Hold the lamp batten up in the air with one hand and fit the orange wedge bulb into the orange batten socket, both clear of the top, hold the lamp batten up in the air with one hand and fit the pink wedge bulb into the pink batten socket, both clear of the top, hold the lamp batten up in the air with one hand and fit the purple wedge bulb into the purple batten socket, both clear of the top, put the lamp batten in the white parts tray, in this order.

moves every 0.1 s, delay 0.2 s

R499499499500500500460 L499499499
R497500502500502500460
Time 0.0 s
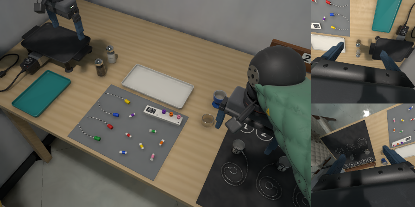C554 R552637323500600500417500557110e568602199 L428646433500600500417500556110e305610408

R493503507500504500460
R486509516500509500500
R479515526500514500500e498487532
R472520536500519500460e495482542
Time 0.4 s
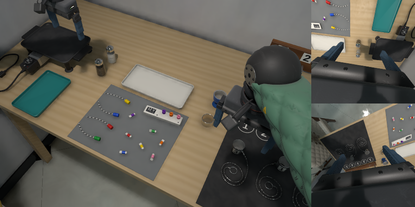C554 R550638325500600500420500560105e568602200 L428646433500600500417500556110e305610408

R467523542500523500480e493480550
R465526544501525500500e492482554
R464526546501526500500e490483558
R465526545501526500500e488486559
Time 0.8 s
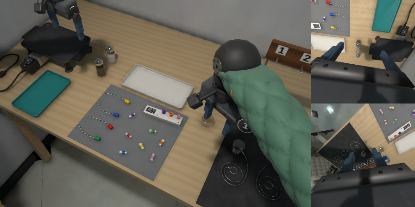C554 R539648341500600499441501581052e566595214 L428646433500600500417500556110e305610408

R466526544501525500500e486488560
R466526545501525500500e483490562
R466526545501525500500e481492562
R466530544501525500500e479496564
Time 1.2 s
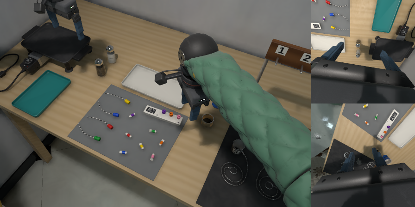C554 R524660360500600499475501597052e561587237 L427646433500600500417500556110e305610408

R466536544501526500500e478501565
R467550544501525500500e478510568 L501498498
R468566543501524500500e478519571
R473563536501520501500e481522562
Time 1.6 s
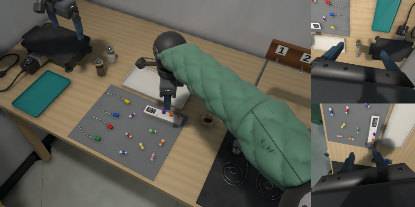C554 R509674380500600499512501599052e552584261 L427646433500600500417500556110e305610408

R479548527501516501500
R488525515501510500500
R494509505501505500500
R499500501
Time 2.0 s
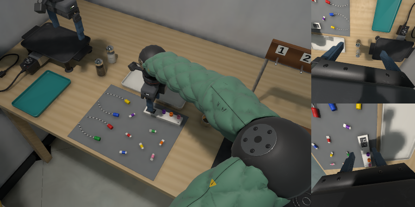C554 R499698394500600499538501592052e544589285 L428646433500600500417500556110e305610408

hold
hold
hold
R500499499
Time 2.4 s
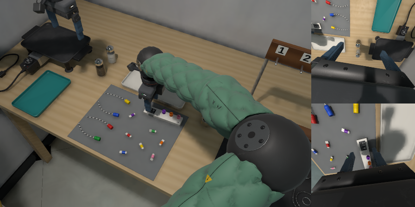C554 R498699395500600500541500591052e542590288 L427646433500600500417500556110e305610408

hold
R500497497 L500498498
hold
hold
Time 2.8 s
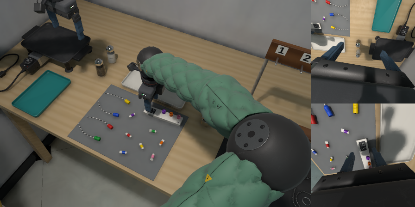C554 R498699395500600500541500591052e542591288 L428646433500600500417500556110e305610408

hold
R500503499
R500507499
R501515499e506521511
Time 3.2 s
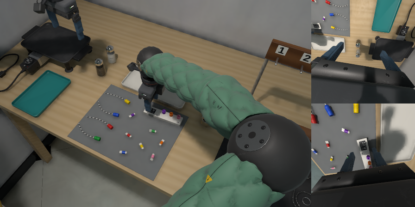C554 R498699395500600500541500591052e542590288 L427646433500600500417500556110e305610408

R501521499e512530511
R501523498e510529512
R500520499e504521512
R499514499 L500498498
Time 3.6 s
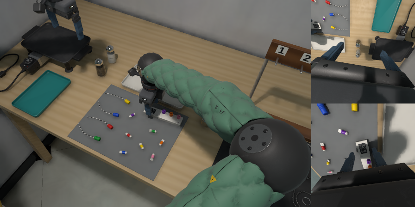C554 R498707395500600500541500591052e545596289 L427646433500600500417500556110e305610408

R499508499
R500504499
hold
hold
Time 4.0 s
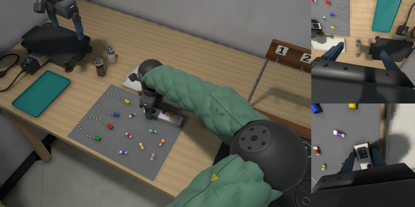C554 R498713395500600500541500591052e546600291 L427646433500600500417500556110e305610408

R500499498500500499460
R500499498500500499460
R500498499500500500460
R501498499500500500465
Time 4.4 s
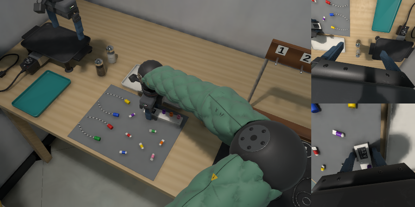C554 R498713395500600500541500591042e546601292 L427646433500600500417500556110e305610408

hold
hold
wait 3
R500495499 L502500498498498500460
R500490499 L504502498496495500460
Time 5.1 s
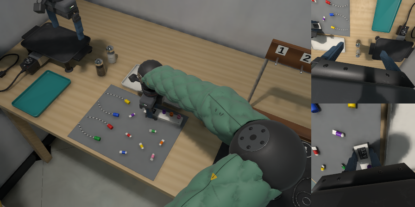C554 R498713395500600500541500591035e546601292 L427646433500600500417500556110e305610408

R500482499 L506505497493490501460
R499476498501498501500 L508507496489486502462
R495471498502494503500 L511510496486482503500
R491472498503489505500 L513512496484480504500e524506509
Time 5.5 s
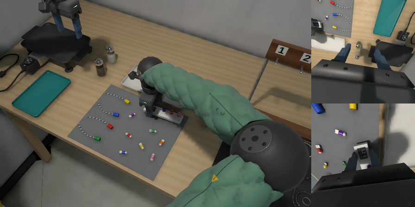C554 R498708395500600500540500592035e546599291 L429648433500600492412503547061e307610409

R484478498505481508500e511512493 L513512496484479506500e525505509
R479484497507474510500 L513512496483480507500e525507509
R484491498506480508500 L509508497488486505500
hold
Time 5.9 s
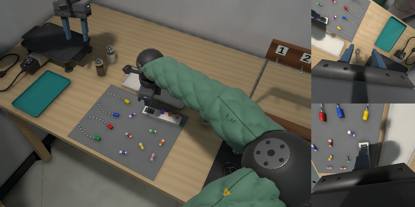C554 R493698395491599505519497598000e550599285 L434654432498595469402504519054e314612411

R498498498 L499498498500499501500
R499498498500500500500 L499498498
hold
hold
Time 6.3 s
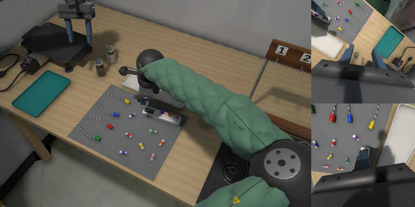C554 R490697395485599507507494600000e553602283 L436655431498592461400502510054e317613412

R503500499500502499540
R505501498499504498540
R508504497497507497540
R512508497496511496540 L500498498
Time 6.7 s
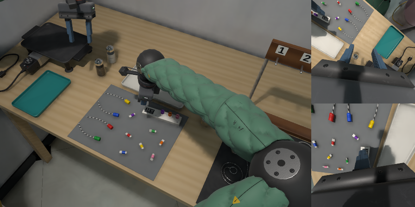C554 R491697395486599507509494599000e553602283 L436656431498592461400502510054e317613412

R516510497496514494523
R517511497496515493500
R515508497497512494500
R512508497498509495500e492499512
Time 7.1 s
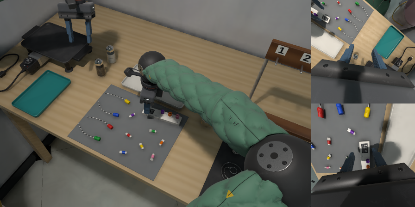C554 R496701394494600503525499597052e551600284 L436655431498592461400502510054e317613412

R507512498499506497500e494504513
R502518498e497511514
R501519498
R501516499500500500500
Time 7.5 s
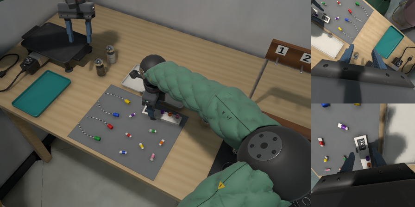C554 R500707393500600500537500593052e548598287 L436655431498592461400502510054e317613412

R500509499
R500504499
hold
hold
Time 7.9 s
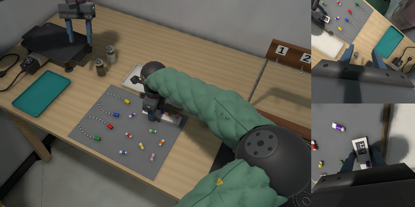C554 R500713393500600500537500593052e548601289 L436656431498592461400502510054e317613412

R500498498500500500460
R500499498500500500460
R500499499500500500460
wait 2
R500498499500500500460
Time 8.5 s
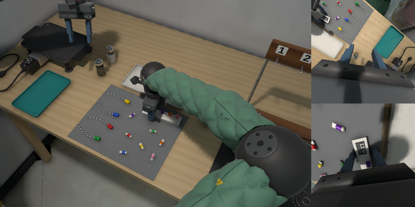C554 R500713393500600500537500593052e548601289 L436655431498592461400502510054e317613412

R500498499500500500490
R500499499500500500490
R500499498501500500490
hold
hold
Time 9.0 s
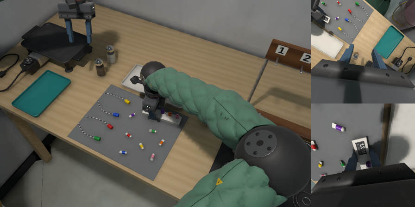C554 R500713393500600499537500593035e548601290 L436655431498592461400502510054e317613412

hold
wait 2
R500495499 L501499498499499501500
R500490499 L502500498497497502500
R500482499 L504502498495494503500
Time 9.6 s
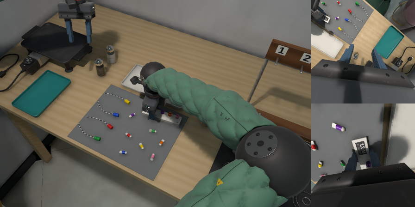C554 R500713393500600500537500593035e548601289 L436655431498592461400502510054e317613412

R499475499500499501500 L506504497493491504500
R496471499501494502500e501498497 L507506497491489506500
R491471499502489504500e504502495 L508506497490488507500
R483477500505481508500e511513494 L509506497489488508500
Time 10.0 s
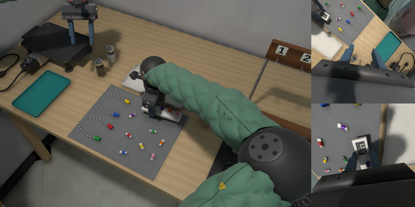C554 R500705393499600500535500594035e548599287 L438657431497588453400497499054e319614413

R477483500508474511500e517524494 L509507497489488509500
R474489500510470512500e520531494 L509507497489489509500
R471492500512468512500e520537496 L509507497489489509500
R471494500515467511500e519540497 L509507498490489510500
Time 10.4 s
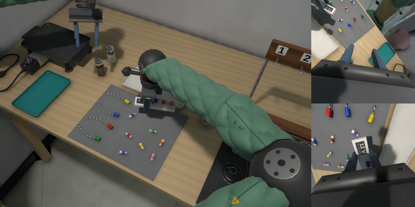C554 R492697394486599507505494600035e553601282 L441661430496579439403483483054e325616415

R471493500517468510500e519542497 L508506498490490510500
R470493500518469510500e517543498 L508505497489490510500
R471493500520469509500e515544499 L508506497489491511500
R471493500522470508500e513545500 L508507498490491512500
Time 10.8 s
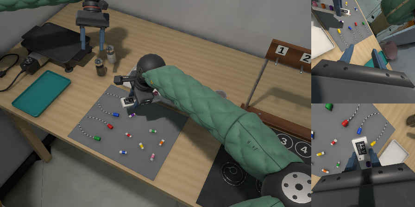C554 R480694394466593516462470587035e561615279 L445664430496568427410466473054e331618417

R471492500524471508500e512547500 L509506498489491512500
R471492500524473507500e510547501 L509505498489492512500
R471492499526474506500e508550502 L509506498489493512500
R472492500528475505500e507550501 L508505497491494511500
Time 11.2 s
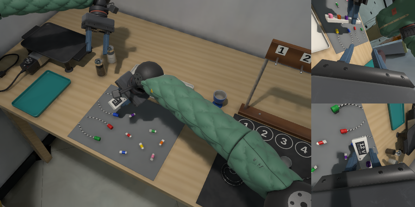C554 R467692395446581525436442550035e566631277 L449667430496554416422446469054e337621418

R472492499529476505500e503551504 L506505495492495510500
R474491499527480504500e502547503 L503507488495496507500
R478492499524484504500e500543503 L502509481497498504500
R484494499518489503500e499533503 L501506482498499502500
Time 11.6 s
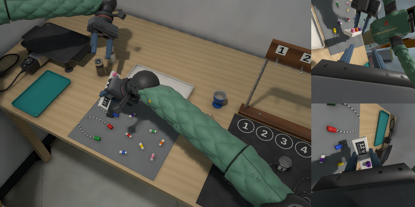C554 R455689395431565532431427498035e569648277 L452671429496542410434431471054e343624419

R491497499511493501500e498525504 L500504488
R496497499 L500499494
hold
R500498499500500501500
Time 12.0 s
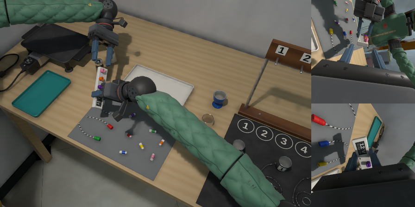C554 R450687395424555535435429472035e570660277 L452673423496540408436428472054e341625420

hold
L500499499
hold
hold
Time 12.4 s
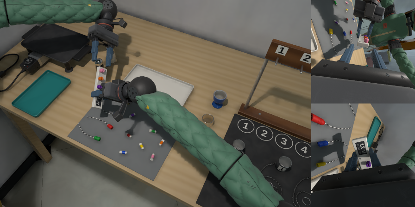C554 R449687396424555535436429472035e569661277 L452674423496540408436428472054e341625419

hold
L500497498
L501497497
L501497497
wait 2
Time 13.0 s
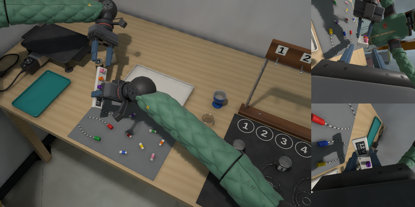C554 R449687396424555535436429472035e569661277 L452673422496540408436428472054e341625419

hold
L500502494
L501505489499500500500e508505502
L500507483e506505502
L500507479e504506502
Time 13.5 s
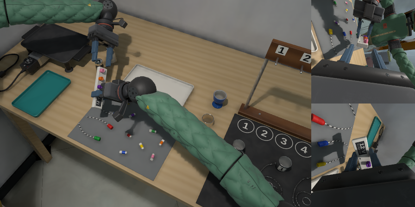C554 R449687396424555535436429472035e569661277 L452674422496540408436428472054e341626420

L499509475e501505501
L499509472
L499509473
L499508476
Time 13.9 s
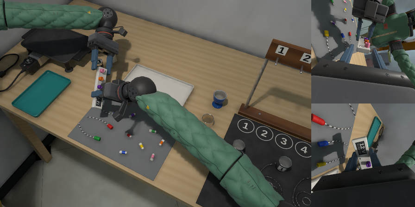C554 R449687396424555535436429472035e569661277 L452678414496539408436428472054e339626420

L499506483
L499503489
L500501493
hold
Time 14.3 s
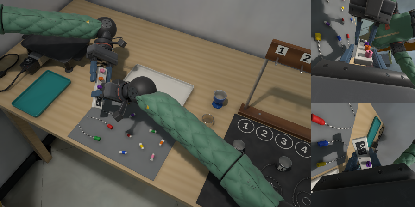C554 R449687396424555535436429472035e569661277 L452681404496539408436428472054e336627420

hold
L500498499500500500460
L500498499500500500460
L500498499500500500460
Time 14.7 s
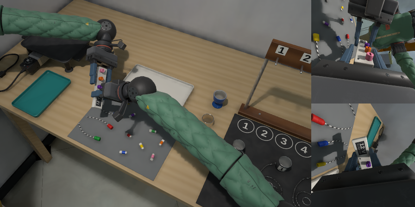C554 R449687396424555535436429472035e569661277 L452682403496539408436428472054e336627420

L500498498500500500490
L500498498500500500490
L500498498500500500490
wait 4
R500499499501500500515
hold
hold
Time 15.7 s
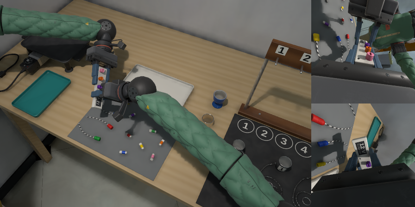C554 R449687395424555535436429472035e569661277 L452682403496539408436428472036e335627420

hold
R502497498
R505494496
R512490493499501500500
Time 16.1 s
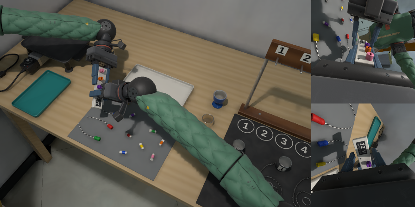C554 R449687396424554535436429471050e570661277 L452682403496539408436428472036e335627420

R520485489498502500500
R524485487495505500500
R522489487491510501500
R519495488485517502474e506475483
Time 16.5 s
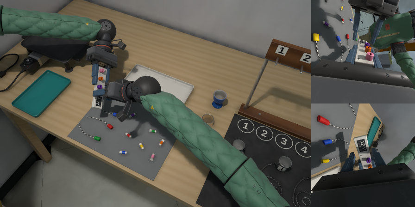C554 R454684393424555536435428473050e572660272 L452682403496539408436428472036e335627420

R518501489480524503500e504463484
R517504490478528504500
R517505489478529505500
R517504489479530505500
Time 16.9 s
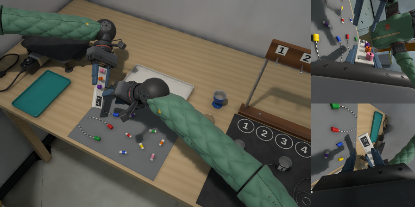C554 R463682389432561541435424504036e575648264 L452682403496539408436428472036e335627420

R517505488480532506500e496460489
R517505488482533507500
R517505488483534507500
R517505489484533508500
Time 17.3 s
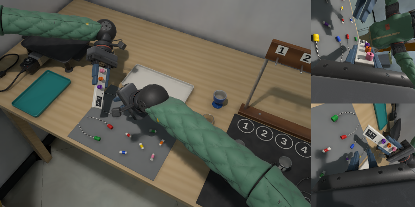C554 R470685384446569548454428552024e574631257 L452682403496539408436428472036e336627420

R517504489486534508500
R517504489488535509500e494479495
R517504489489535509500e496484496
R517504488491535510500e497491497
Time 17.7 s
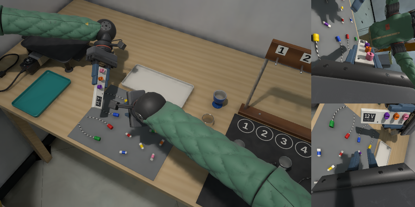C554 R478688380463576554496441581024e572617251 L452682403496539408436428472036e336627420

R517505488492536510500e500496497
R517504488494536510500e501501498
R518504488495537511500e502505499
R517504488497536511500e503508499
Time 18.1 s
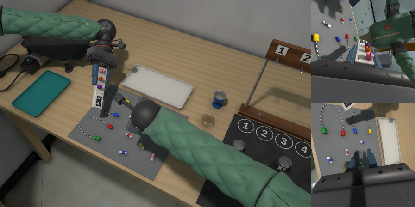C554 R485690375481579558545455577024e571612248 L452682403496539408436428472036e336627420

R517504488499537510500e505511500
R517504487501537510500e504512501
R517503488503536511500e504512501
R517503488505535511500e504514501
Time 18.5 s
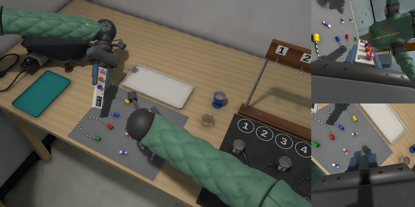C554 R493692371500581559585469543024e572614246 L452682403496539408436428472036e336627420

R518503488506536511500e505515502
R517504488507535511500e504517504
R515506488508533510500e504518505
R513509490508527508500e503518506
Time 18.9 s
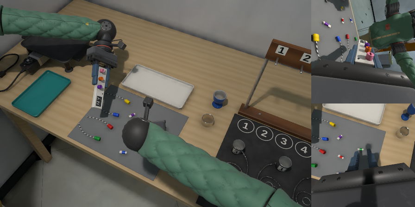C554 R500694366518578559598483492024e574619244 L452682403496539408436428472036e336627420

R510511493507520505500
R505510495504512503500
R501508497
R500504499
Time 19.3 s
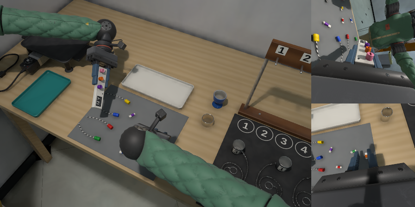C554 R506698362532575558588498453024e576625245 L452682403496539408436428472036e336627420

hold
hold
hold
hold
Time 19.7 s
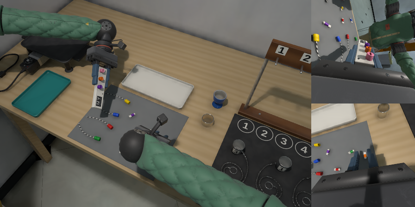C554 R507700362534575557586500449024e576627246 L452682403496539408436428472036e336627420

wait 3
R499503500501501500500
R499509500501502500500
R500517499500502500500e500510510
R500521499500502500500e500512511
R500520499501502500500e500514511
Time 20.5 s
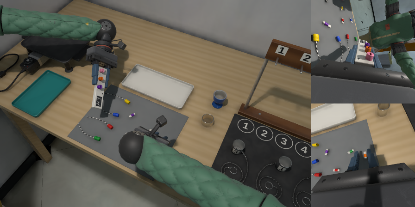C554 R507703362535574557585500448024e576629247 L452682403496539408436428472036e336627420

R500514499501502500500
R500507499
R499503499
hold
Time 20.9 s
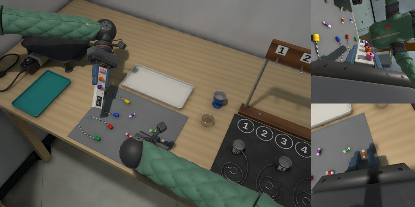C554 R507711362536574557584501446024e576633250 L452682403496539408436428472036e336627420

hold
R500499499500500500476
hold
hold
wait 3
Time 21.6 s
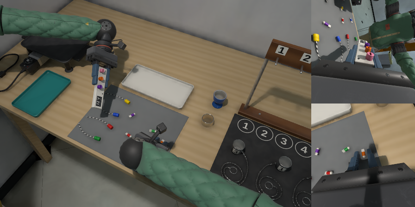C554 R507712362536574556584501446024e576634250 L452682403496539408436428472036e336627420

hold
hold
hold
R499498499
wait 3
R500495499
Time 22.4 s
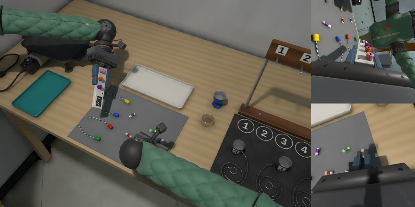C554 R507712362536574556584500445009e576633250 L452682403496539408436428472036e336627420

R500489499
R499480500499499499500
R496473502499497498500e496483501
R489468506497492496500e492475507
R482467512494486492500
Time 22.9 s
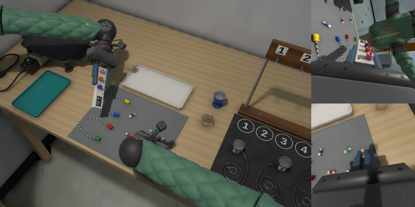C554 R507708362536574556584500446009e576632250 L452682403496539408436428472036e336627420

R473466519491479488500
R466467523489474485500e479464533
R463467525488471484500e474460534
R462467526488470483500e474462532
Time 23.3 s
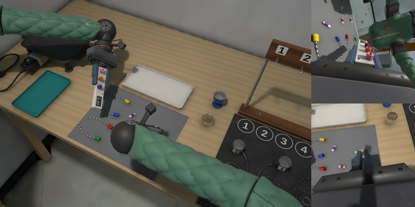C554 R499695367533575557592486464009e571619255 L452682403496539408436428472036e336627420

R462466526489469483500e472466531
R461465526490468483500e471467529 L500498499
R461465526491467483500e471470526
R462466526491467483500e471474525
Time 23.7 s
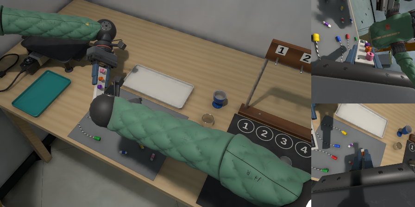C554 R484681378528578557591460510009e560601268 L452682403496539408436428472036e336627420

R463467525492468483500
R465469524493470484500
R473475522494475487500
R482484519496480490500
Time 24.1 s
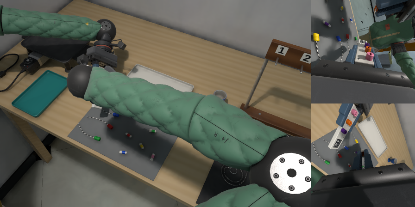C554 R467667390520579557562444555009e547587278 L452682403496539408436428472036e336627420

R493495515498488494500e493503514
R502503511499494497500
R505506506
R505505503
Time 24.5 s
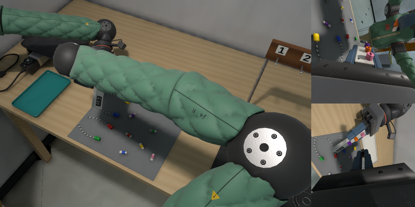C554 R459661399516581557535441573009e540584284 L452682403496539408436428472036e336627420

R503502501
hold
hold
hold
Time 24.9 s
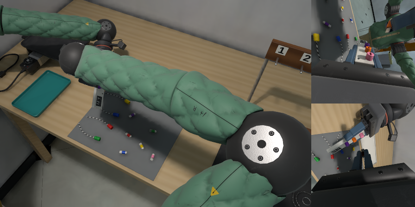C554 R460663401515581557533441574009e540585285 L452682403496539408436428472036e336627420

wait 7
R501498498
hold
hold
hold
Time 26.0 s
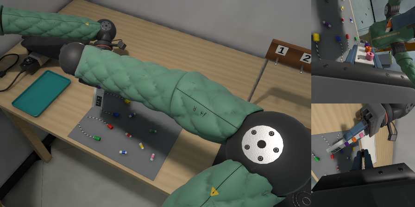C554 R461663401515581557533441574009e540585285 L452682403496539408436428472036e336627420

R499501499498498500500
R498504500495496501500
R497509502491494504500
R496514504487492506500
R496516505485491507500
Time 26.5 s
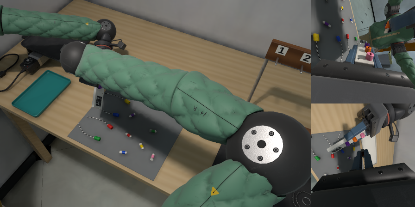C554 R460664402514583555531444577009e541586286 L452682403496539408436428472036e336627420

R495515504485491507500
R496511502488492506500
R496507501493495504500
R497503500497498502500e498510510
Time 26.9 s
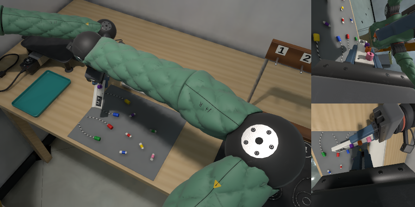C554 R458671404500593537525464590009e543596292 L452682403496539408436428472036e336627420

R496500500
R497500499
R498501499
R500501500
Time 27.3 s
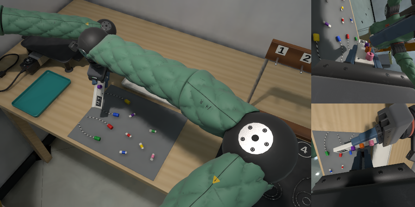C554 R457673405494595530522471593009e543599294 L452682403496539408436428472036e336627420

R502501500
R501500500
R500500499500500500500
R497500500
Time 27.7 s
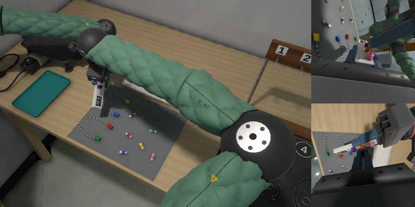C554 R456674405494595530522471593009e543599295 L452682403496539408436428472036e336627420

R495501500
R495501500
R496501500
hold
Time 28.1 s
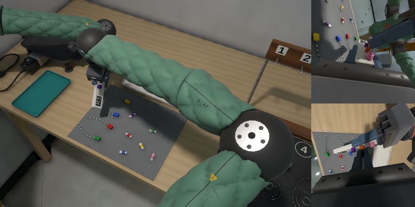C554 R456675406495595530522472593009e542599296 L451682403496539408436428472036e336627420

hold
hold
R497500499
R496501500
R495502500
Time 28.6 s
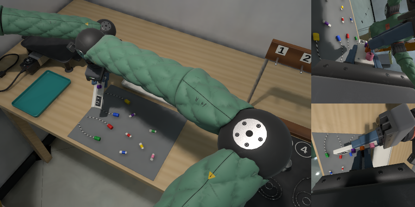C554 R455675406495595530522472593009e542599296 L451682403496539408436428473036e335627420

R494503501
R494503501
R494503501
hold
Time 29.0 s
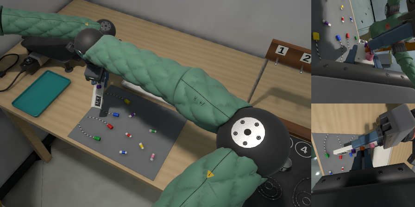C554 R455675406496595530522472593009e541599297 L451683403496539408436428473036e335627420

hold
R497500499
R499499498
R501498498
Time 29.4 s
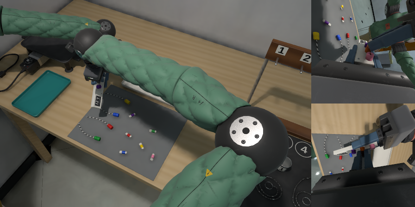C554 R454676406496595530522472593009e541599298 L451683403496539408436428473036e335628420

R501498498
R501498498
hold
hold
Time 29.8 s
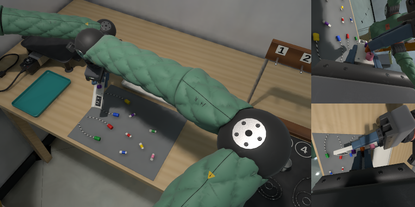C554 R455675406495595530522472593009e542600297 L451682403496539408436428472036e336627420

R499499499500500500510
R500499499500500500506
hold
hold
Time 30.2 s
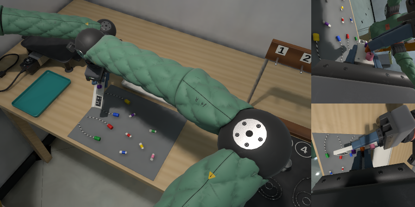C554 R455675406495595530522472593009e542600297 L451682403496539408436428473036e336627420

hold
R501497497
R503496497500500500485
hold
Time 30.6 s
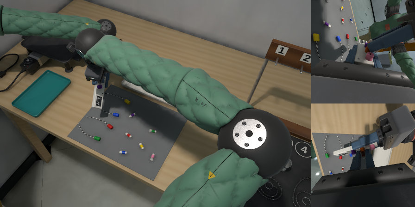C554 R455675406495595530522472593015e542600297 L452682403496539408436428472036e336627420

hold
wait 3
R501498498500500500510
R501498498500500500506
hold
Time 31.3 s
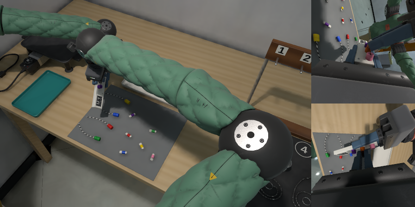C554 R455675406494595530522472593008e542600296 L452682403496539408436428472036e336627420

hold
hold
R501498498
hold
hold
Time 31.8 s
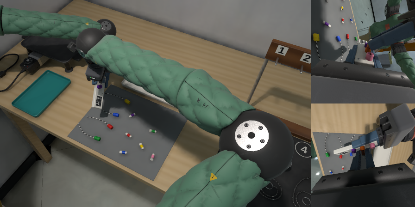C554 R455675405494595530522472594014e542600296 L452682403496539408436428472036e336627420

R500498499500500500485
hold
hold
hold
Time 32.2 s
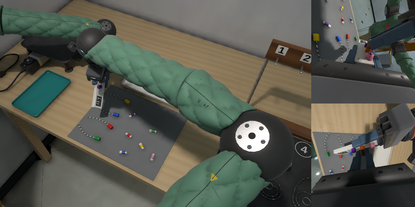C554 R456674405494595530522472594014e542600296 L452682403496539408436428472036e336627420

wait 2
R499499499
R497501500
R496502500
R495502501
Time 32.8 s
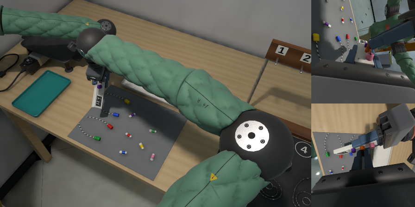C554 R456674405494595530522472594009e542600296 L452682403496539408436428472036e336627420

R495502501
R495502500
hold
R496501500501499501500
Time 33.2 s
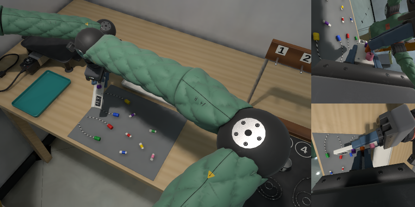C554 R455675406495595530522472594009e541600297 L451683403496539408436428473036e335627420

hold
R498500499
R500499498
R502498497
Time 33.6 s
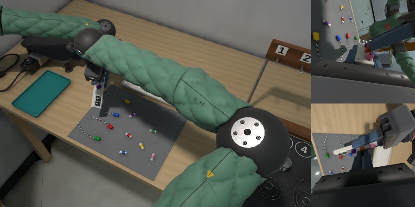C554 R455675406496595530522472593009e541600297 L451683403496539408436428473036e335627420

R502497497
R502497497
hold
hold
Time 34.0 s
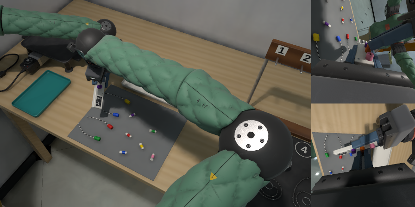C554 R455675406494595530521471593009e542600296 L452682403496539408436428472036e336627420

R500498499500500500510
R500498499500500500506e498502505
R501498498
hold
hold
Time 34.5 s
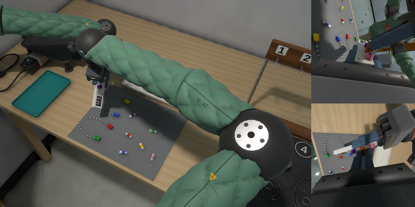C554 R455675406494595530521472593015e542600296 L452682403496539408436428472036e336627420

R501495498
R503491496
R506483492
R508476489
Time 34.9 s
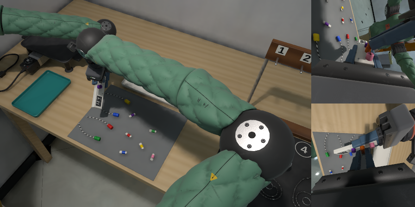C554 R456674405494595530521472593015e542599296 L452682403496539408436428472036e336627420

R509473487499499500500
R512476485498497499500
R515487481495491499500
R518499476491485499509e513514492
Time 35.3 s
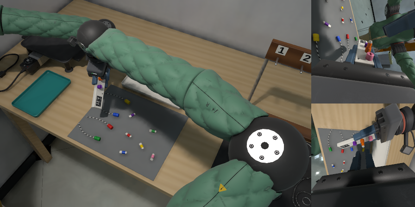C554 R459665401494595529520472594015e545596290 L452682403496539408436428472036e336627420

R523513470486478499500
R526521464483472499500
R527526461482468502500
R527527460482467504500e519537497
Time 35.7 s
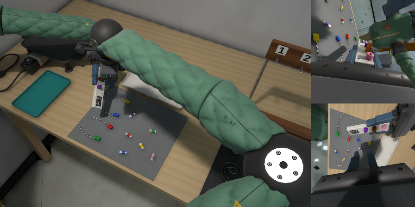C554 R468666390491599513495487599024e550600285 L452682403496539408436428472036e336627420

R527527460482467506500e517536497 Le509500501
R528526459482467508500e516538498
R528526459482467511500e516541497
R529526459483469514500e515541495
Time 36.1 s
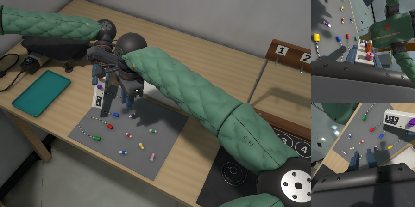C554 R479678374485597481450509586024e559613281 L452682403496539408436428472036e336627420

R528525461483470516500e513541496
R528525461484472517500e512538494
R524526466486476516500e507523496
R519524474489482514500e501504500
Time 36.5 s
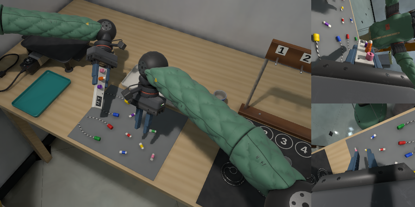C554 R491689358481585451415511551024e566629277 L452682403496539408436428472036e336626419

R512520483492488509500e497496505
R506514490496494505500e497499506
R502508495
hold
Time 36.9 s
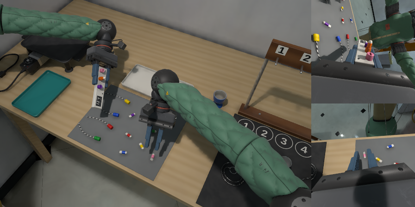C554 R498699348480574435405501530024e568632274 L452682403496539408436428472036e336626419

R500500499500499500500
hold
R500499499
hold
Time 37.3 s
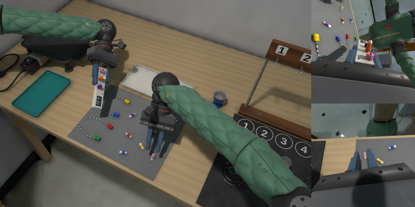C554 R499700348481573435404500528024e568632274 L452682403496539408436428472036e336626419

hold
R500503499
R500509499500501500500
R500517499
R500522499500501500500
R500520499e499512507
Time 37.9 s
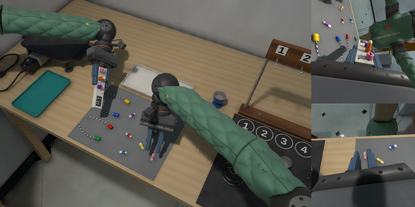C554 R499702348480573434404500529024e568634275 L452682403496539408436428472036e336626419

R500514499501501499500
R500506499
R500502499
R500500499
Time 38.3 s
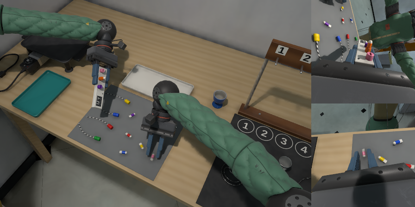C554 R499711348480573435405500530024e568637276 L452682403496539408436428472036e336626419

hold
R500499499500500500476
hold
hold
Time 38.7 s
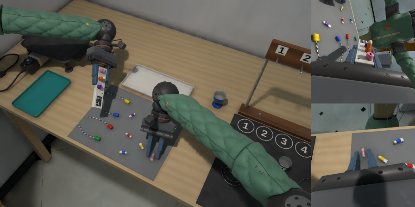C554 R499712348480574435405500530024e568638276 L452682403496539408436428472036e336626419

hold
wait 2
R500495499
R500489499
R499480500500501500500
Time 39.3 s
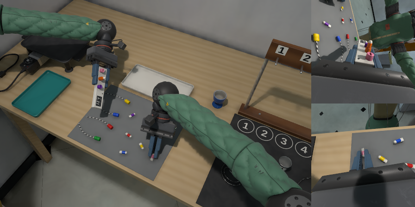C554 R499712348480573435405500530009e568638276 L452682403496539408436428472036e336626419

R497473502501502498500e496489504
R493471508502507494500e493481507
R489470515504513489500
R483471524506519485500
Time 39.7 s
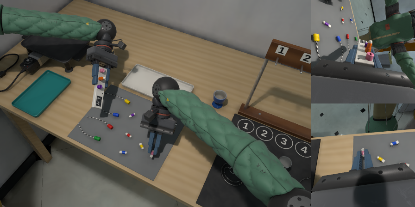C554 R498705348480574436405501531009e568634275 L452682403496539408436428472036e336626419

R479471530508525482500e483468516
R477473533509529481500e480464516
R476472534510531482500e479465515
R475471535511532483500e477465515
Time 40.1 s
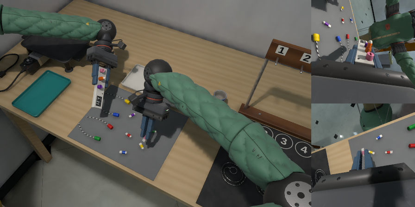C554 R492693358481583447419517556009e563621279 L452682403496539408436428472036e336626419

R477470535511533485500e476466514
R477470535511534487500e475467513
R476470535511535489500e473467513
R476471534511534491500e472468513
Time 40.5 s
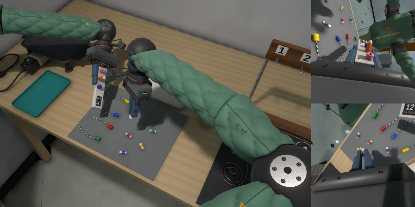C554 R481681373484593469459522588009e553604283 L452682403496539408436428472036e336626419

R476469536512535492500e470468512
R476469536513536495500e469469511
R476469535513536497500e467470510
R479471533512534499500e468473510
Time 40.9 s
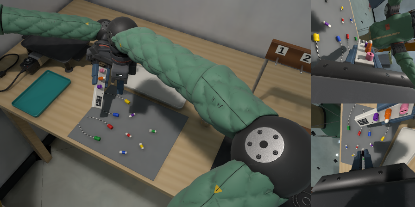C554 R471669389488599491510510599009e541588286 L452682403496539408436428472036e336626419

R482475531512531500500
R488485523509523501500
R494495515507516501500
R502503508504509501500
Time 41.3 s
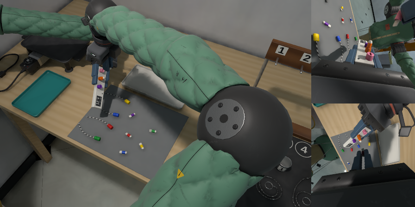C554 R462658404492599514557493582009e527573288 L452682403496539408436428472036e336626419

R505508502
R505508499
R503505499
hold
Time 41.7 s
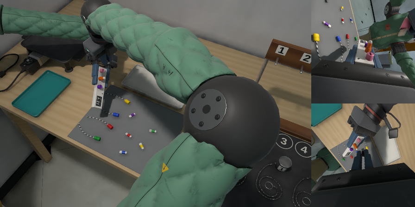C554 R461658409493598521569489572009e524571289 L452682403496539408436428472036e336626419

hold
hold
hold
hold
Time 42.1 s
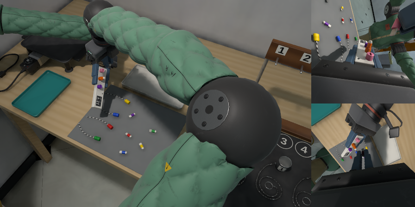C554 R462660409493598521568489572009e525572289 L451682403496539408436428472036e336626419

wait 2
R500501499499499500500
R498504500498496501500
R496508502495492502500
R495512503492488504500
R495515503491486504500e505533528
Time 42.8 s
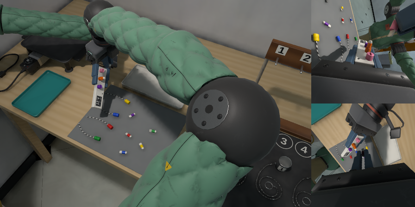C554 R461661409492598519567491574009e525573290 L452682403496539408436428472036e336626419

R495514503492487505500e503531527
R495509502494490504500
R496505500496493502500
R497502499
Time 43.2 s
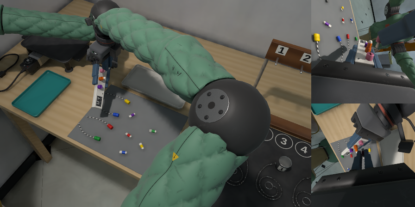C554 R459667411484599505552504585009e528584299 L452682403496539408436428472036e336626419

R496501500
R497500500
R499500500
R501501500
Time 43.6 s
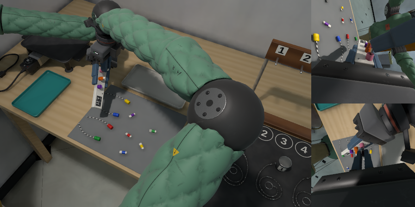C554 R458669412482598501547508588009e527587302 L452682403496539408436428472036e336626419

R502501500
R501501499
R499500499
R497500500
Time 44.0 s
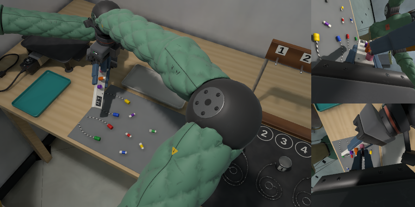C554 R457670412482598500547508588009e527587303 L452682403496539408436428472036e336626419

R495501500
R495501500
R496500500
hold
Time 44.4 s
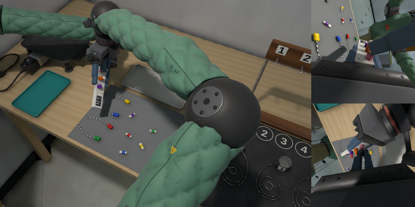C554 R457671412483598500547508588009e527587303 L451682403496539408436428472036e336626419

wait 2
R497500499
R496501500
R495502501
R494503501
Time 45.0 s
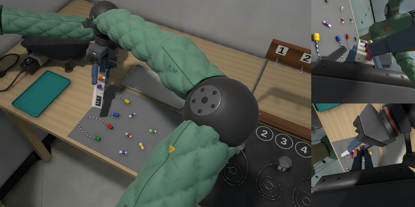C554 R456671412483599500547508588009e526587304 L451682403497538408436428472036e336626419

R493503501
R493503501
hold
R495502500
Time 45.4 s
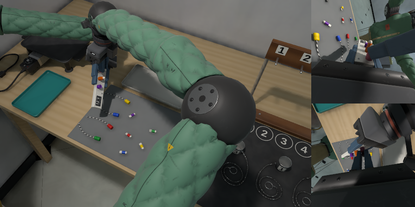C554 R455672413483599500547508588009e525588305 L451683403497538408436428472036e336626419

hold
hold
R498500499
R499499498
R501498497
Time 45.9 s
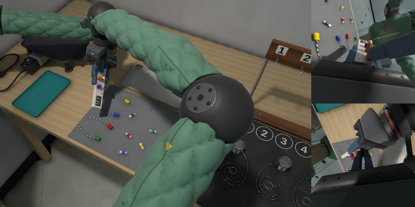C554 R455672413483599500547508588009e525588305 L451683403497538408436428473036e335627420

R503497496
R503497497
R502497498
hold
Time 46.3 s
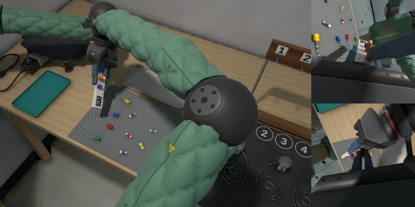C554 R455671413482598501547508588009e526588304 L452682403496539408436428472036e336626419

R501498498500500500500
hold
hold
R501497498500500500510
R501498498500500500506
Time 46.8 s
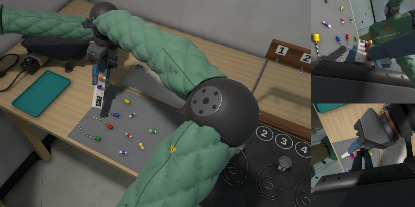C554 R455671413482598501547508588009e527588304 L452682403496539408436428472036e336626419

hold
hold
R501496499
R503493498
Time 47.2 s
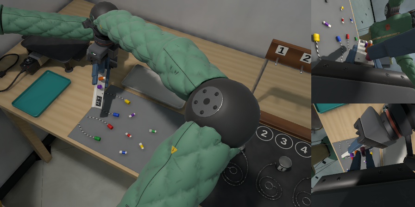C554 R456671413482598501547508588015e527588304 L452682403496539408436428472036e336626419

R506486497
R509479495e500498498
R511474494500499500500
R512473493500498501500
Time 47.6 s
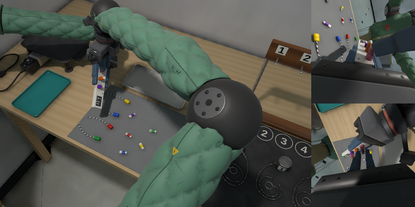C554 R457667412482598501547508588015e528588302 L452682403496539408436428472036e336626419

R514483492499494503500
R515498489498488505500
R516516485497480509509
R517530482497473514500e532553506
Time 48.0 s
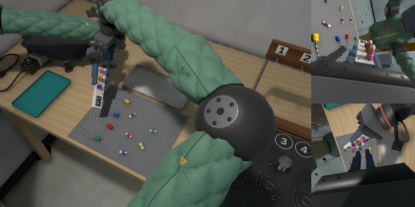C554 R463659409479598499541510591015e531586298 L451682403496539408436428472036e336626419

R518539479498469517500e534562506
R518541478499468519500e532568506
R518543477500469520500e530572504
R518542478502470522500e524570503
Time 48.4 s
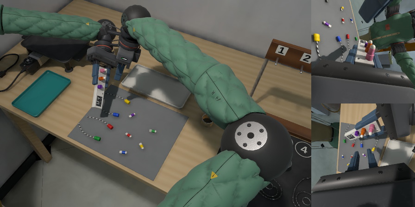C554 R470673402463592484499517599024e544603297 L452682403496539408436428472036e336626419

R517541480503473521500
R514537483503479518500
R509531488502485514500
R506523492502491509500
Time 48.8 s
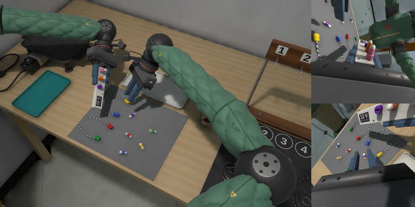C554 R477691394447579468456507589024e556631295 L452682403496539408436428472036e336626419

R502513495501495504500
R501504498
R500501499e496502506
Re496501506
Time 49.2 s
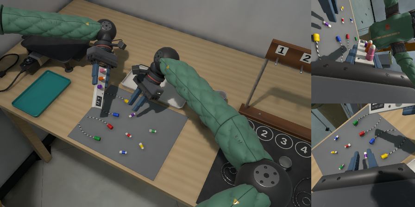C554 R479700391443573462445499583024e559644295 L452682403496539408436428472036e336626419

hold
hold
hold
R500503499
R500509499
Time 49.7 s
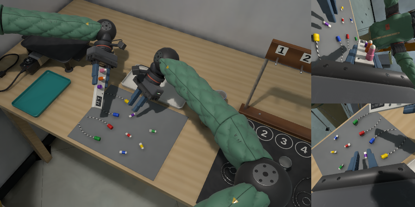C554 R480700391443573462445500583024e558643295 L452682403496539408436428472036e336626419

R500517499
R500522499500501500500
R499520499
R500514499
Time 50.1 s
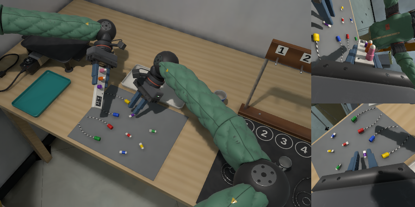C554 R479706392443573462445500583024e558645295 L452682403496539408436428472036e336626419

R500507499
R500503499
hold
hold
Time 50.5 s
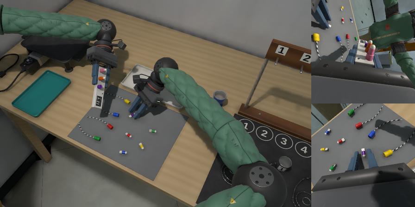C554 R479711392443573463445500584024e559650296 L452682403496539408436428472036e336626419

R500498499500500500476
hold
hold
hold
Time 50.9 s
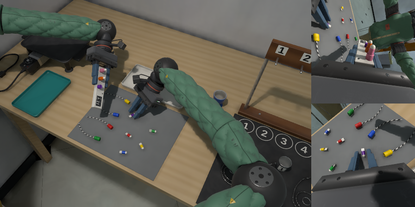C554 R479712392443573462445500584012e558650296 L452682403496539408436428472036e336626419

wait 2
R500495499
R500489499e497498504
R500480499501501499500e497490503
R498472499502502498500
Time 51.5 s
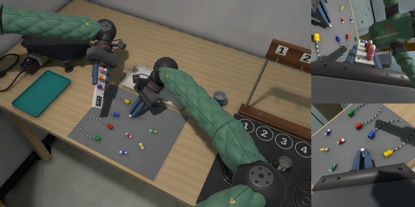C554 R479711392443573462445500584009e558650296 L452682403496539408436428472036e336626419

R494468498504506494500
R490467499507511489500
R486467500511517484500e499457489
R482467500514523481500e497446484
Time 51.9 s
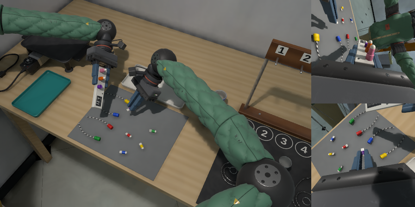C554 R478700392445578469451500587009e559642294 L452682403496539408436428472036e336626419

R480465500516526481500e492440484
R480465500518527482500
R480462501520528483500
R480461500521528485500
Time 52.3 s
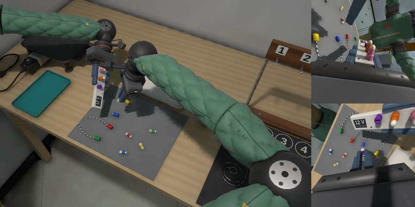C554 R470686392464593502481490598009e558618286 L451682403496539408436428472036e336626419

R481461500521527488500
R483463500521526490500e458435491 L500498499
R486469501520523492500
R490475502517518493500
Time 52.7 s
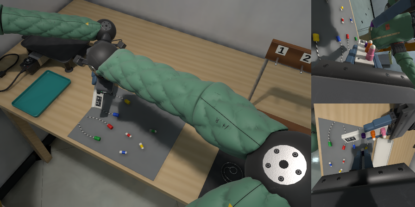C554 R462671393492591540515461591009e546588279 L452682403496539408436428472036e336626419

R498487504512512496500
R504498506507507498500
R507505506
R506506505501501500500
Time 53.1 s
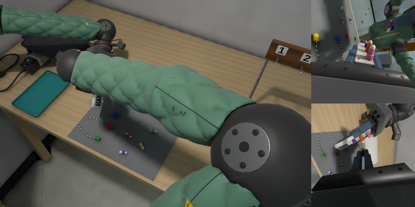C554 R458663395511580559530441575009e531569276 L451682403496539408436428472036e336626420

R503503502
R501500500
hold
hold
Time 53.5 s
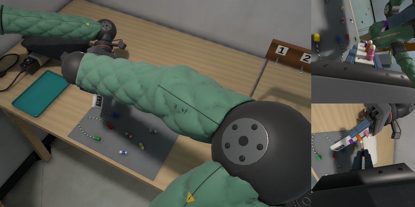C554 R461665397512579560532440574009e531570278 L452682403496539408436428472036e336626419

hold
R500499499
hold
hold
hold
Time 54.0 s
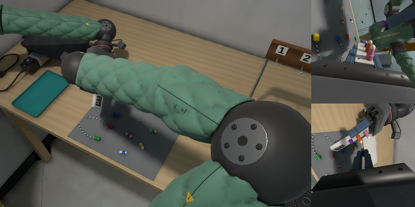C554 R460665397512579560532440574009e531570278 L452682403496539408436428472036e336626419

R499501498498499500500
R498504498496497501500e502508508
R496510499492493503500e507515511
R495515499488490504500e512523516
R495517500486488504500e514529519
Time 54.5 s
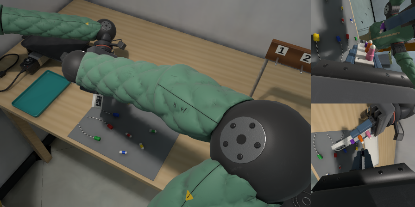C554 R460667397510582556529444577009e531571279 L452682403496539408436428472036e336626419

R495516499487488505500e514531519
R495512499491492504500e512527516
R497506498494495502500e507520514
R496503498e503513511
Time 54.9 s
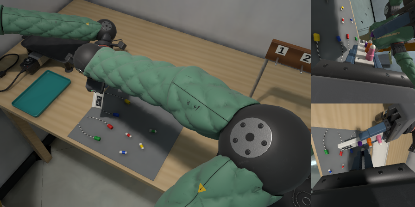C554 R458674398496591540519461590009e536579284 L452682403496539408436428472036e336626419

R496501499e500508510
R497500500e499506509
R499500500e500506507
R501501500e501508506
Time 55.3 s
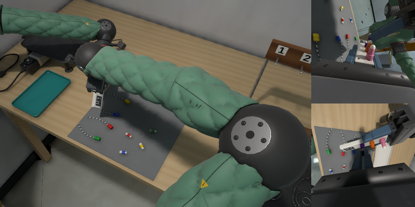C554 R456676398494593537516465592009e537583286 L452682403496539408436428472036e336626419

R501501500e502508506
Re501507507
R499500500
R497501500
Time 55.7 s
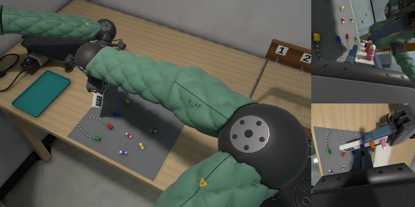C554 R456677398494593537516465592009e537583287 L452682403496539408436428472036e336626419

R495501500
R495501500 L501498498500500500500
R496500500
hold
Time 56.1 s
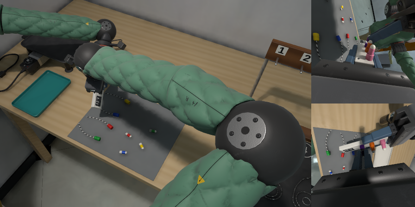C554 R455677399495593537516465592009e536583288 L451682403495539408436428473036e336626419

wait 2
R497500500
R496501500
R494502501
R493503501
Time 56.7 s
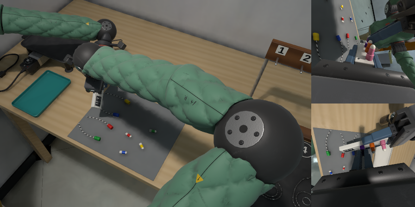C554 R455677399495593537516465592009e536583289 L451682403495539408436428473036e336626419

R494503501
R495502501
R496501500
hold
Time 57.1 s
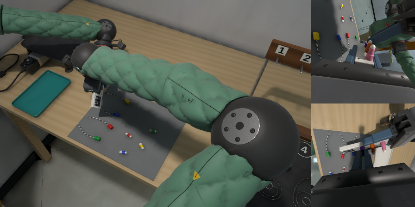C554 R453678399495593536516465592009e535583290 L451683403495540408436428473036e336626419

R499499499
R500498498
R502497497
R503496497
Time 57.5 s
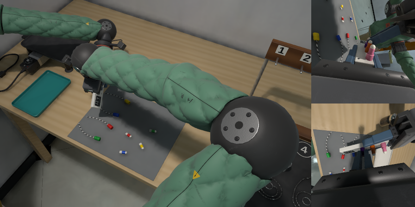C554 R453678399495593537516465592009e535583290 L451682403495539408436428473036e336626419

R503496497
hold
R501497498500500500500
hold
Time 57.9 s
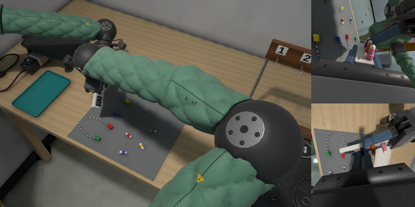C554 R454678399494593537516465592009e536584289 L452682403496539408436428472036e336626419

hold
R500498499
R499499499
R497500500
R496501500e496504509
R496501500
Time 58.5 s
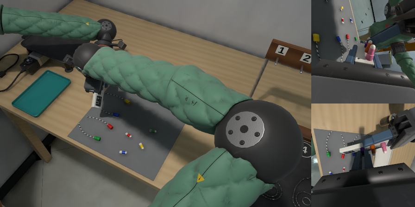C554 R454678399494593537516465592009e536584289 L452682403496539408436428472036e336626419

hold
hold
hold
R499499499
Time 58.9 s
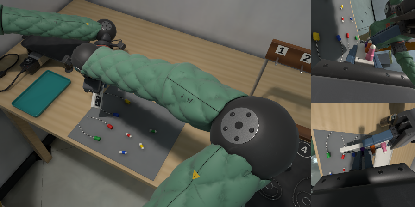C554 R453678399495593537516465592009e535583290 L451682403495539408436428473036e336626419

R501497498
R501497498
R501497498
hold
hold
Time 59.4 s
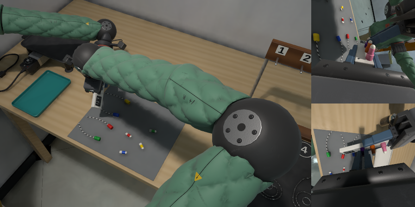C554 R454678399494593537516465592009e536583289 L452682403496539408436428472036e336626419

hold
R500498498500500500510
R500498498500500500506
hold
hold
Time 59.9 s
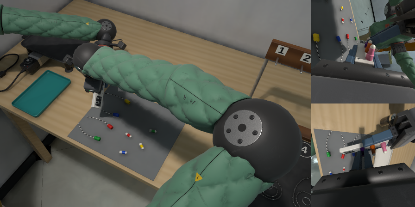C554 R454678399494593536516465592017e536583289 L452682403496539408436428472036e336626419

R501497498
R503494496
R505487493
R507480490
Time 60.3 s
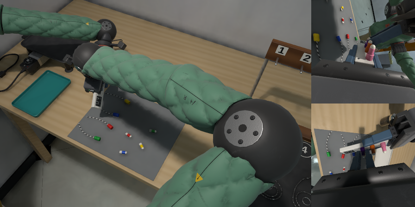C554 R454677399494593536516465592015e536583289 L452682403496539408436428472036e336626419

R509475489501501501500
R510473487501501502500e509498484
R509478488500504505500
R506487490499509510500
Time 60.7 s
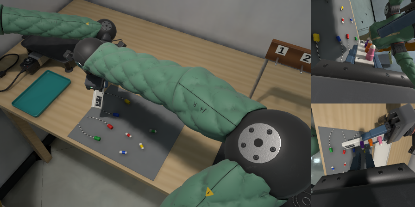C554 R457669395493593537517464592015e539581283 L452682403496539408436428472036e336626419

R504498493499514517500
R502507496498518524500
R501512497496521528537
R500513496494522529500e526536495
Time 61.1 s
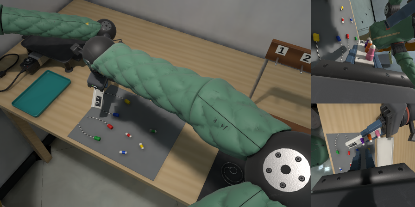C554 R459665392482591538537470588015e545583275 L452682403496539408436428472036e336626419

R499512496492522529500e525537495
R499512496490521530500e526542495
R501513496488520531500
R501512496486518530500
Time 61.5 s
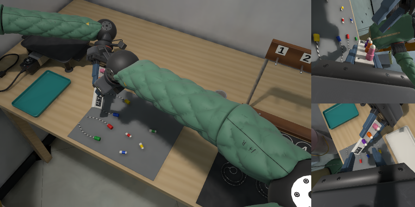C554 R459671391458582539570502571052e555595271 L452682403496539408436428472036e336626419

R501512496484517529500
R500511497483515528500
R499509498485512524500
R498508501488509519500
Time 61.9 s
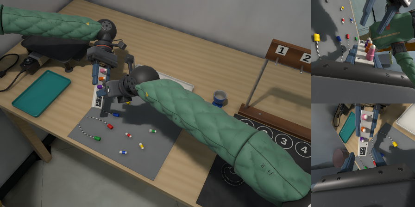C554 R460677390436567537575547546052e565613268 L452682403496539408436428472036e336626419

R497505503492506513500
R496503503496503507500
hold
hold
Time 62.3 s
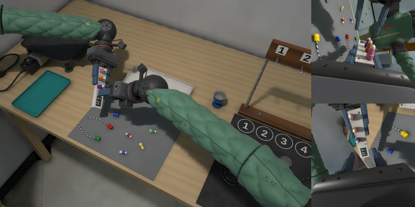C554 R459681391425555536565571527052e570628267 L452682403496539408436428472036e336626419

hold
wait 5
R499498500
hold
hold
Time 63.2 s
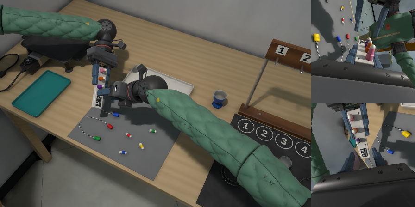C554 R458681391424555536564572527052e570629268 L452682403496539408436428472036e336626419

hold
R498501499
R495503501
R489506503e494505516
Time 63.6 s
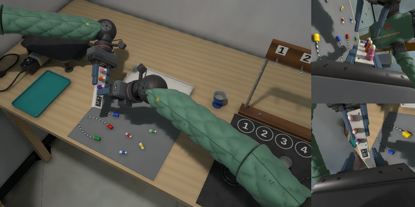C554 R458681392424555536564572527052e570629268 L452682403496539408436428472036e336626419

R486509505e492505520
R484510506
R486509506500500500500
R490506504
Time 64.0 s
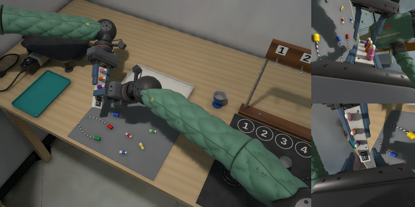C554 R453685394424555536564572527052e568629273 L452682403496539408436428472036e336626419

R494503501
R498500499
hold
R500498499500500500460
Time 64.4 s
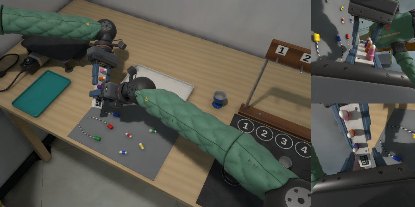C554 R449687395424555536564572527052e566629277 L452682403496539408436428472036e336626419

R500498499500500500460
R500498499500500500460
R500499499500500500460
R500499498500500500490
R500499498500500500490
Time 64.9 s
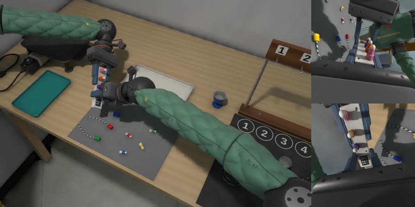C554 R449687396424555535564572527035e566629278 L452682403496539408436428472036e336626419

R500498499500500500490
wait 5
L500498498500500500520
hold
hold
hold
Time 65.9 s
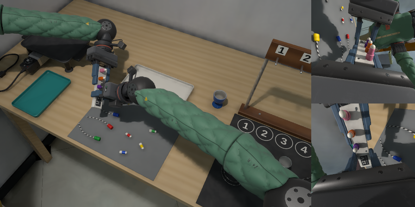C554 R449687396424555535564572527035e566629278 L452682403496539408436428472036e336626419

hold
hold
R500499498 L500497501
R501498497 L500495506
R503497494 L501492515
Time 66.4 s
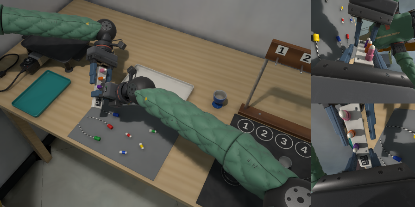C554 R449687396424555535564572527035e566629278 L452682403496539408436428472056e336626419

R506496489 L502488525
R511497485501500499500 L502484534e519501501
R515497484501499497500 L502481540
R521499492501497493500 L502481537
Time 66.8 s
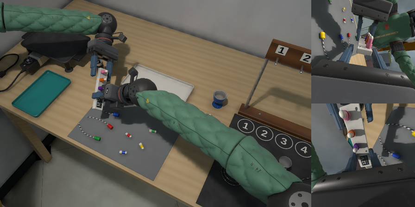C554 R451687393424555536564572527035e567629275 L452679412496539408436428473056e337626420

R529502506501494486500 L501485529
R537507519501490479500 L501490519
R546509529502487472500e480476528 L500494510
R553510534501484469500e475474534 L500497503
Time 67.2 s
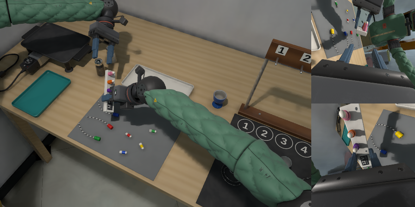C554 R461688392431565532572561532035e568626271 L453672426496539408436428472056e343626420

R554509535499483469500e471478540
R556509536498481469500e468484545
R557509536496480469500e466489547
R555511534495480471500e465495548
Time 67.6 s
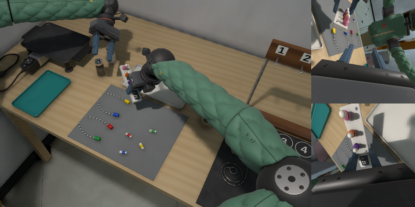C554 R483693407458589519581528551035e559615282 L453671428496539408436428473056e344626420

R549514530494482475500e466502547 L501498498
R539518523494486481500e471509542
R525522514496490487500
R514521507498494492500
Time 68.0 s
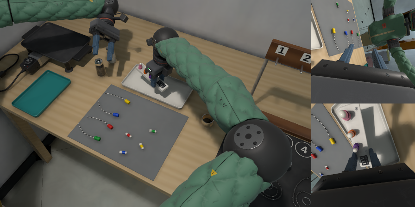C554 R505698421491599504570504571035e546610298 L453671428496539408436428473056e344626420

R506515502
R501507500
hold
hold
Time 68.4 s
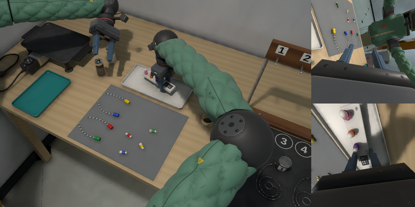C554 R511706424500600500565500576035e541613305 L453671428496539408436428472056e344626420

hold
hold
R500499498 L500498498
hold
R500501499
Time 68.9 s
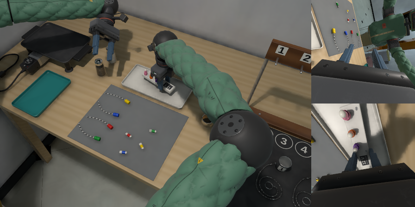C554 R510707424500600500565500576035e541613306 L453671428496539408436428472056e344626420

R500506499499500500500
R500510499
R500512499
R501510498
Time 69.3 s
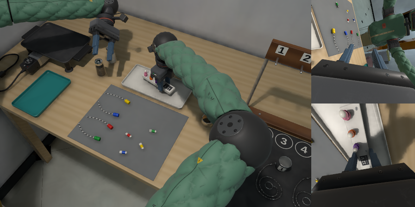C554 R510709424500600499565501576035e541614306 L453671428496539408436428472056e344626420

R500505498
hold
hold
hold
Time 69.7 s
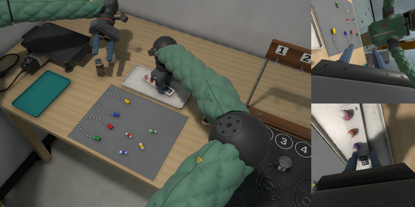C554 R510713424500600499565501576035e541616307 L453671428496539408436428472056e344626420

hold
R500499499500500500515
hold
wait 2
R501495498
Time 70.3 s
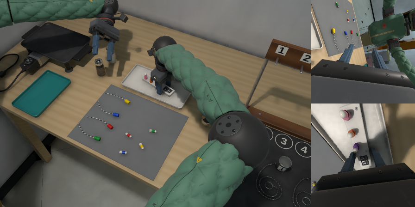C554 R510713424500600499565501576050e541617307 L453671428496539408436428472056e344626420

R501490498
R500481498
R499469499e494494503
R500459499e493489502 Le512503501
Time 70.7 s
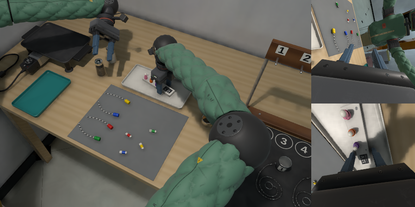C554 R510711424500600499565501576050e541616307 L453671428496539408436428472056e344626420

R500453499e493488501
R500455499e494491502
R500463499e494494503
R501476499e495499505
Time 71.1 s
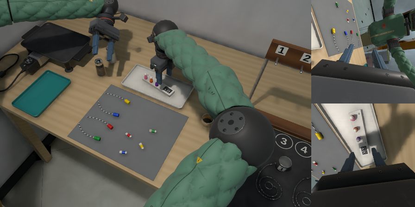C554 R510694424500600499565500576050e540608304 L453671428496539408436428472056e344625420

R501488499e496504507
R500494499
hold
hold
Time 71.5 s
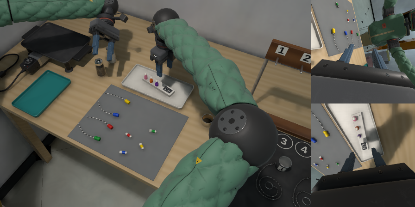C554 R510686424500600499565501576050e539604303 L453671428496539408436428472056e344625420

hold
hold
hold
hold
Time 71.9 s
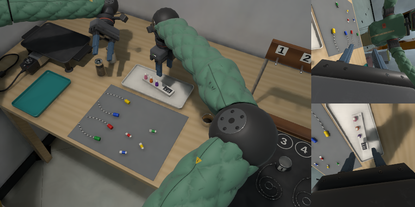C554 R510686424500600499565501576050e539604303 L453671428496539408436428472056e344625420

hold
hold
hold
hold
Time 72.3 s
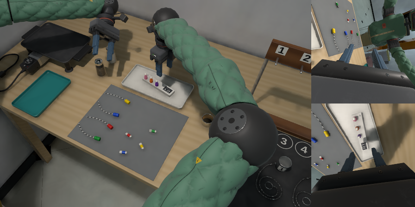C554 R510686424500600499565501576050e539604303 L453671428496539408436428472056e344625420

done
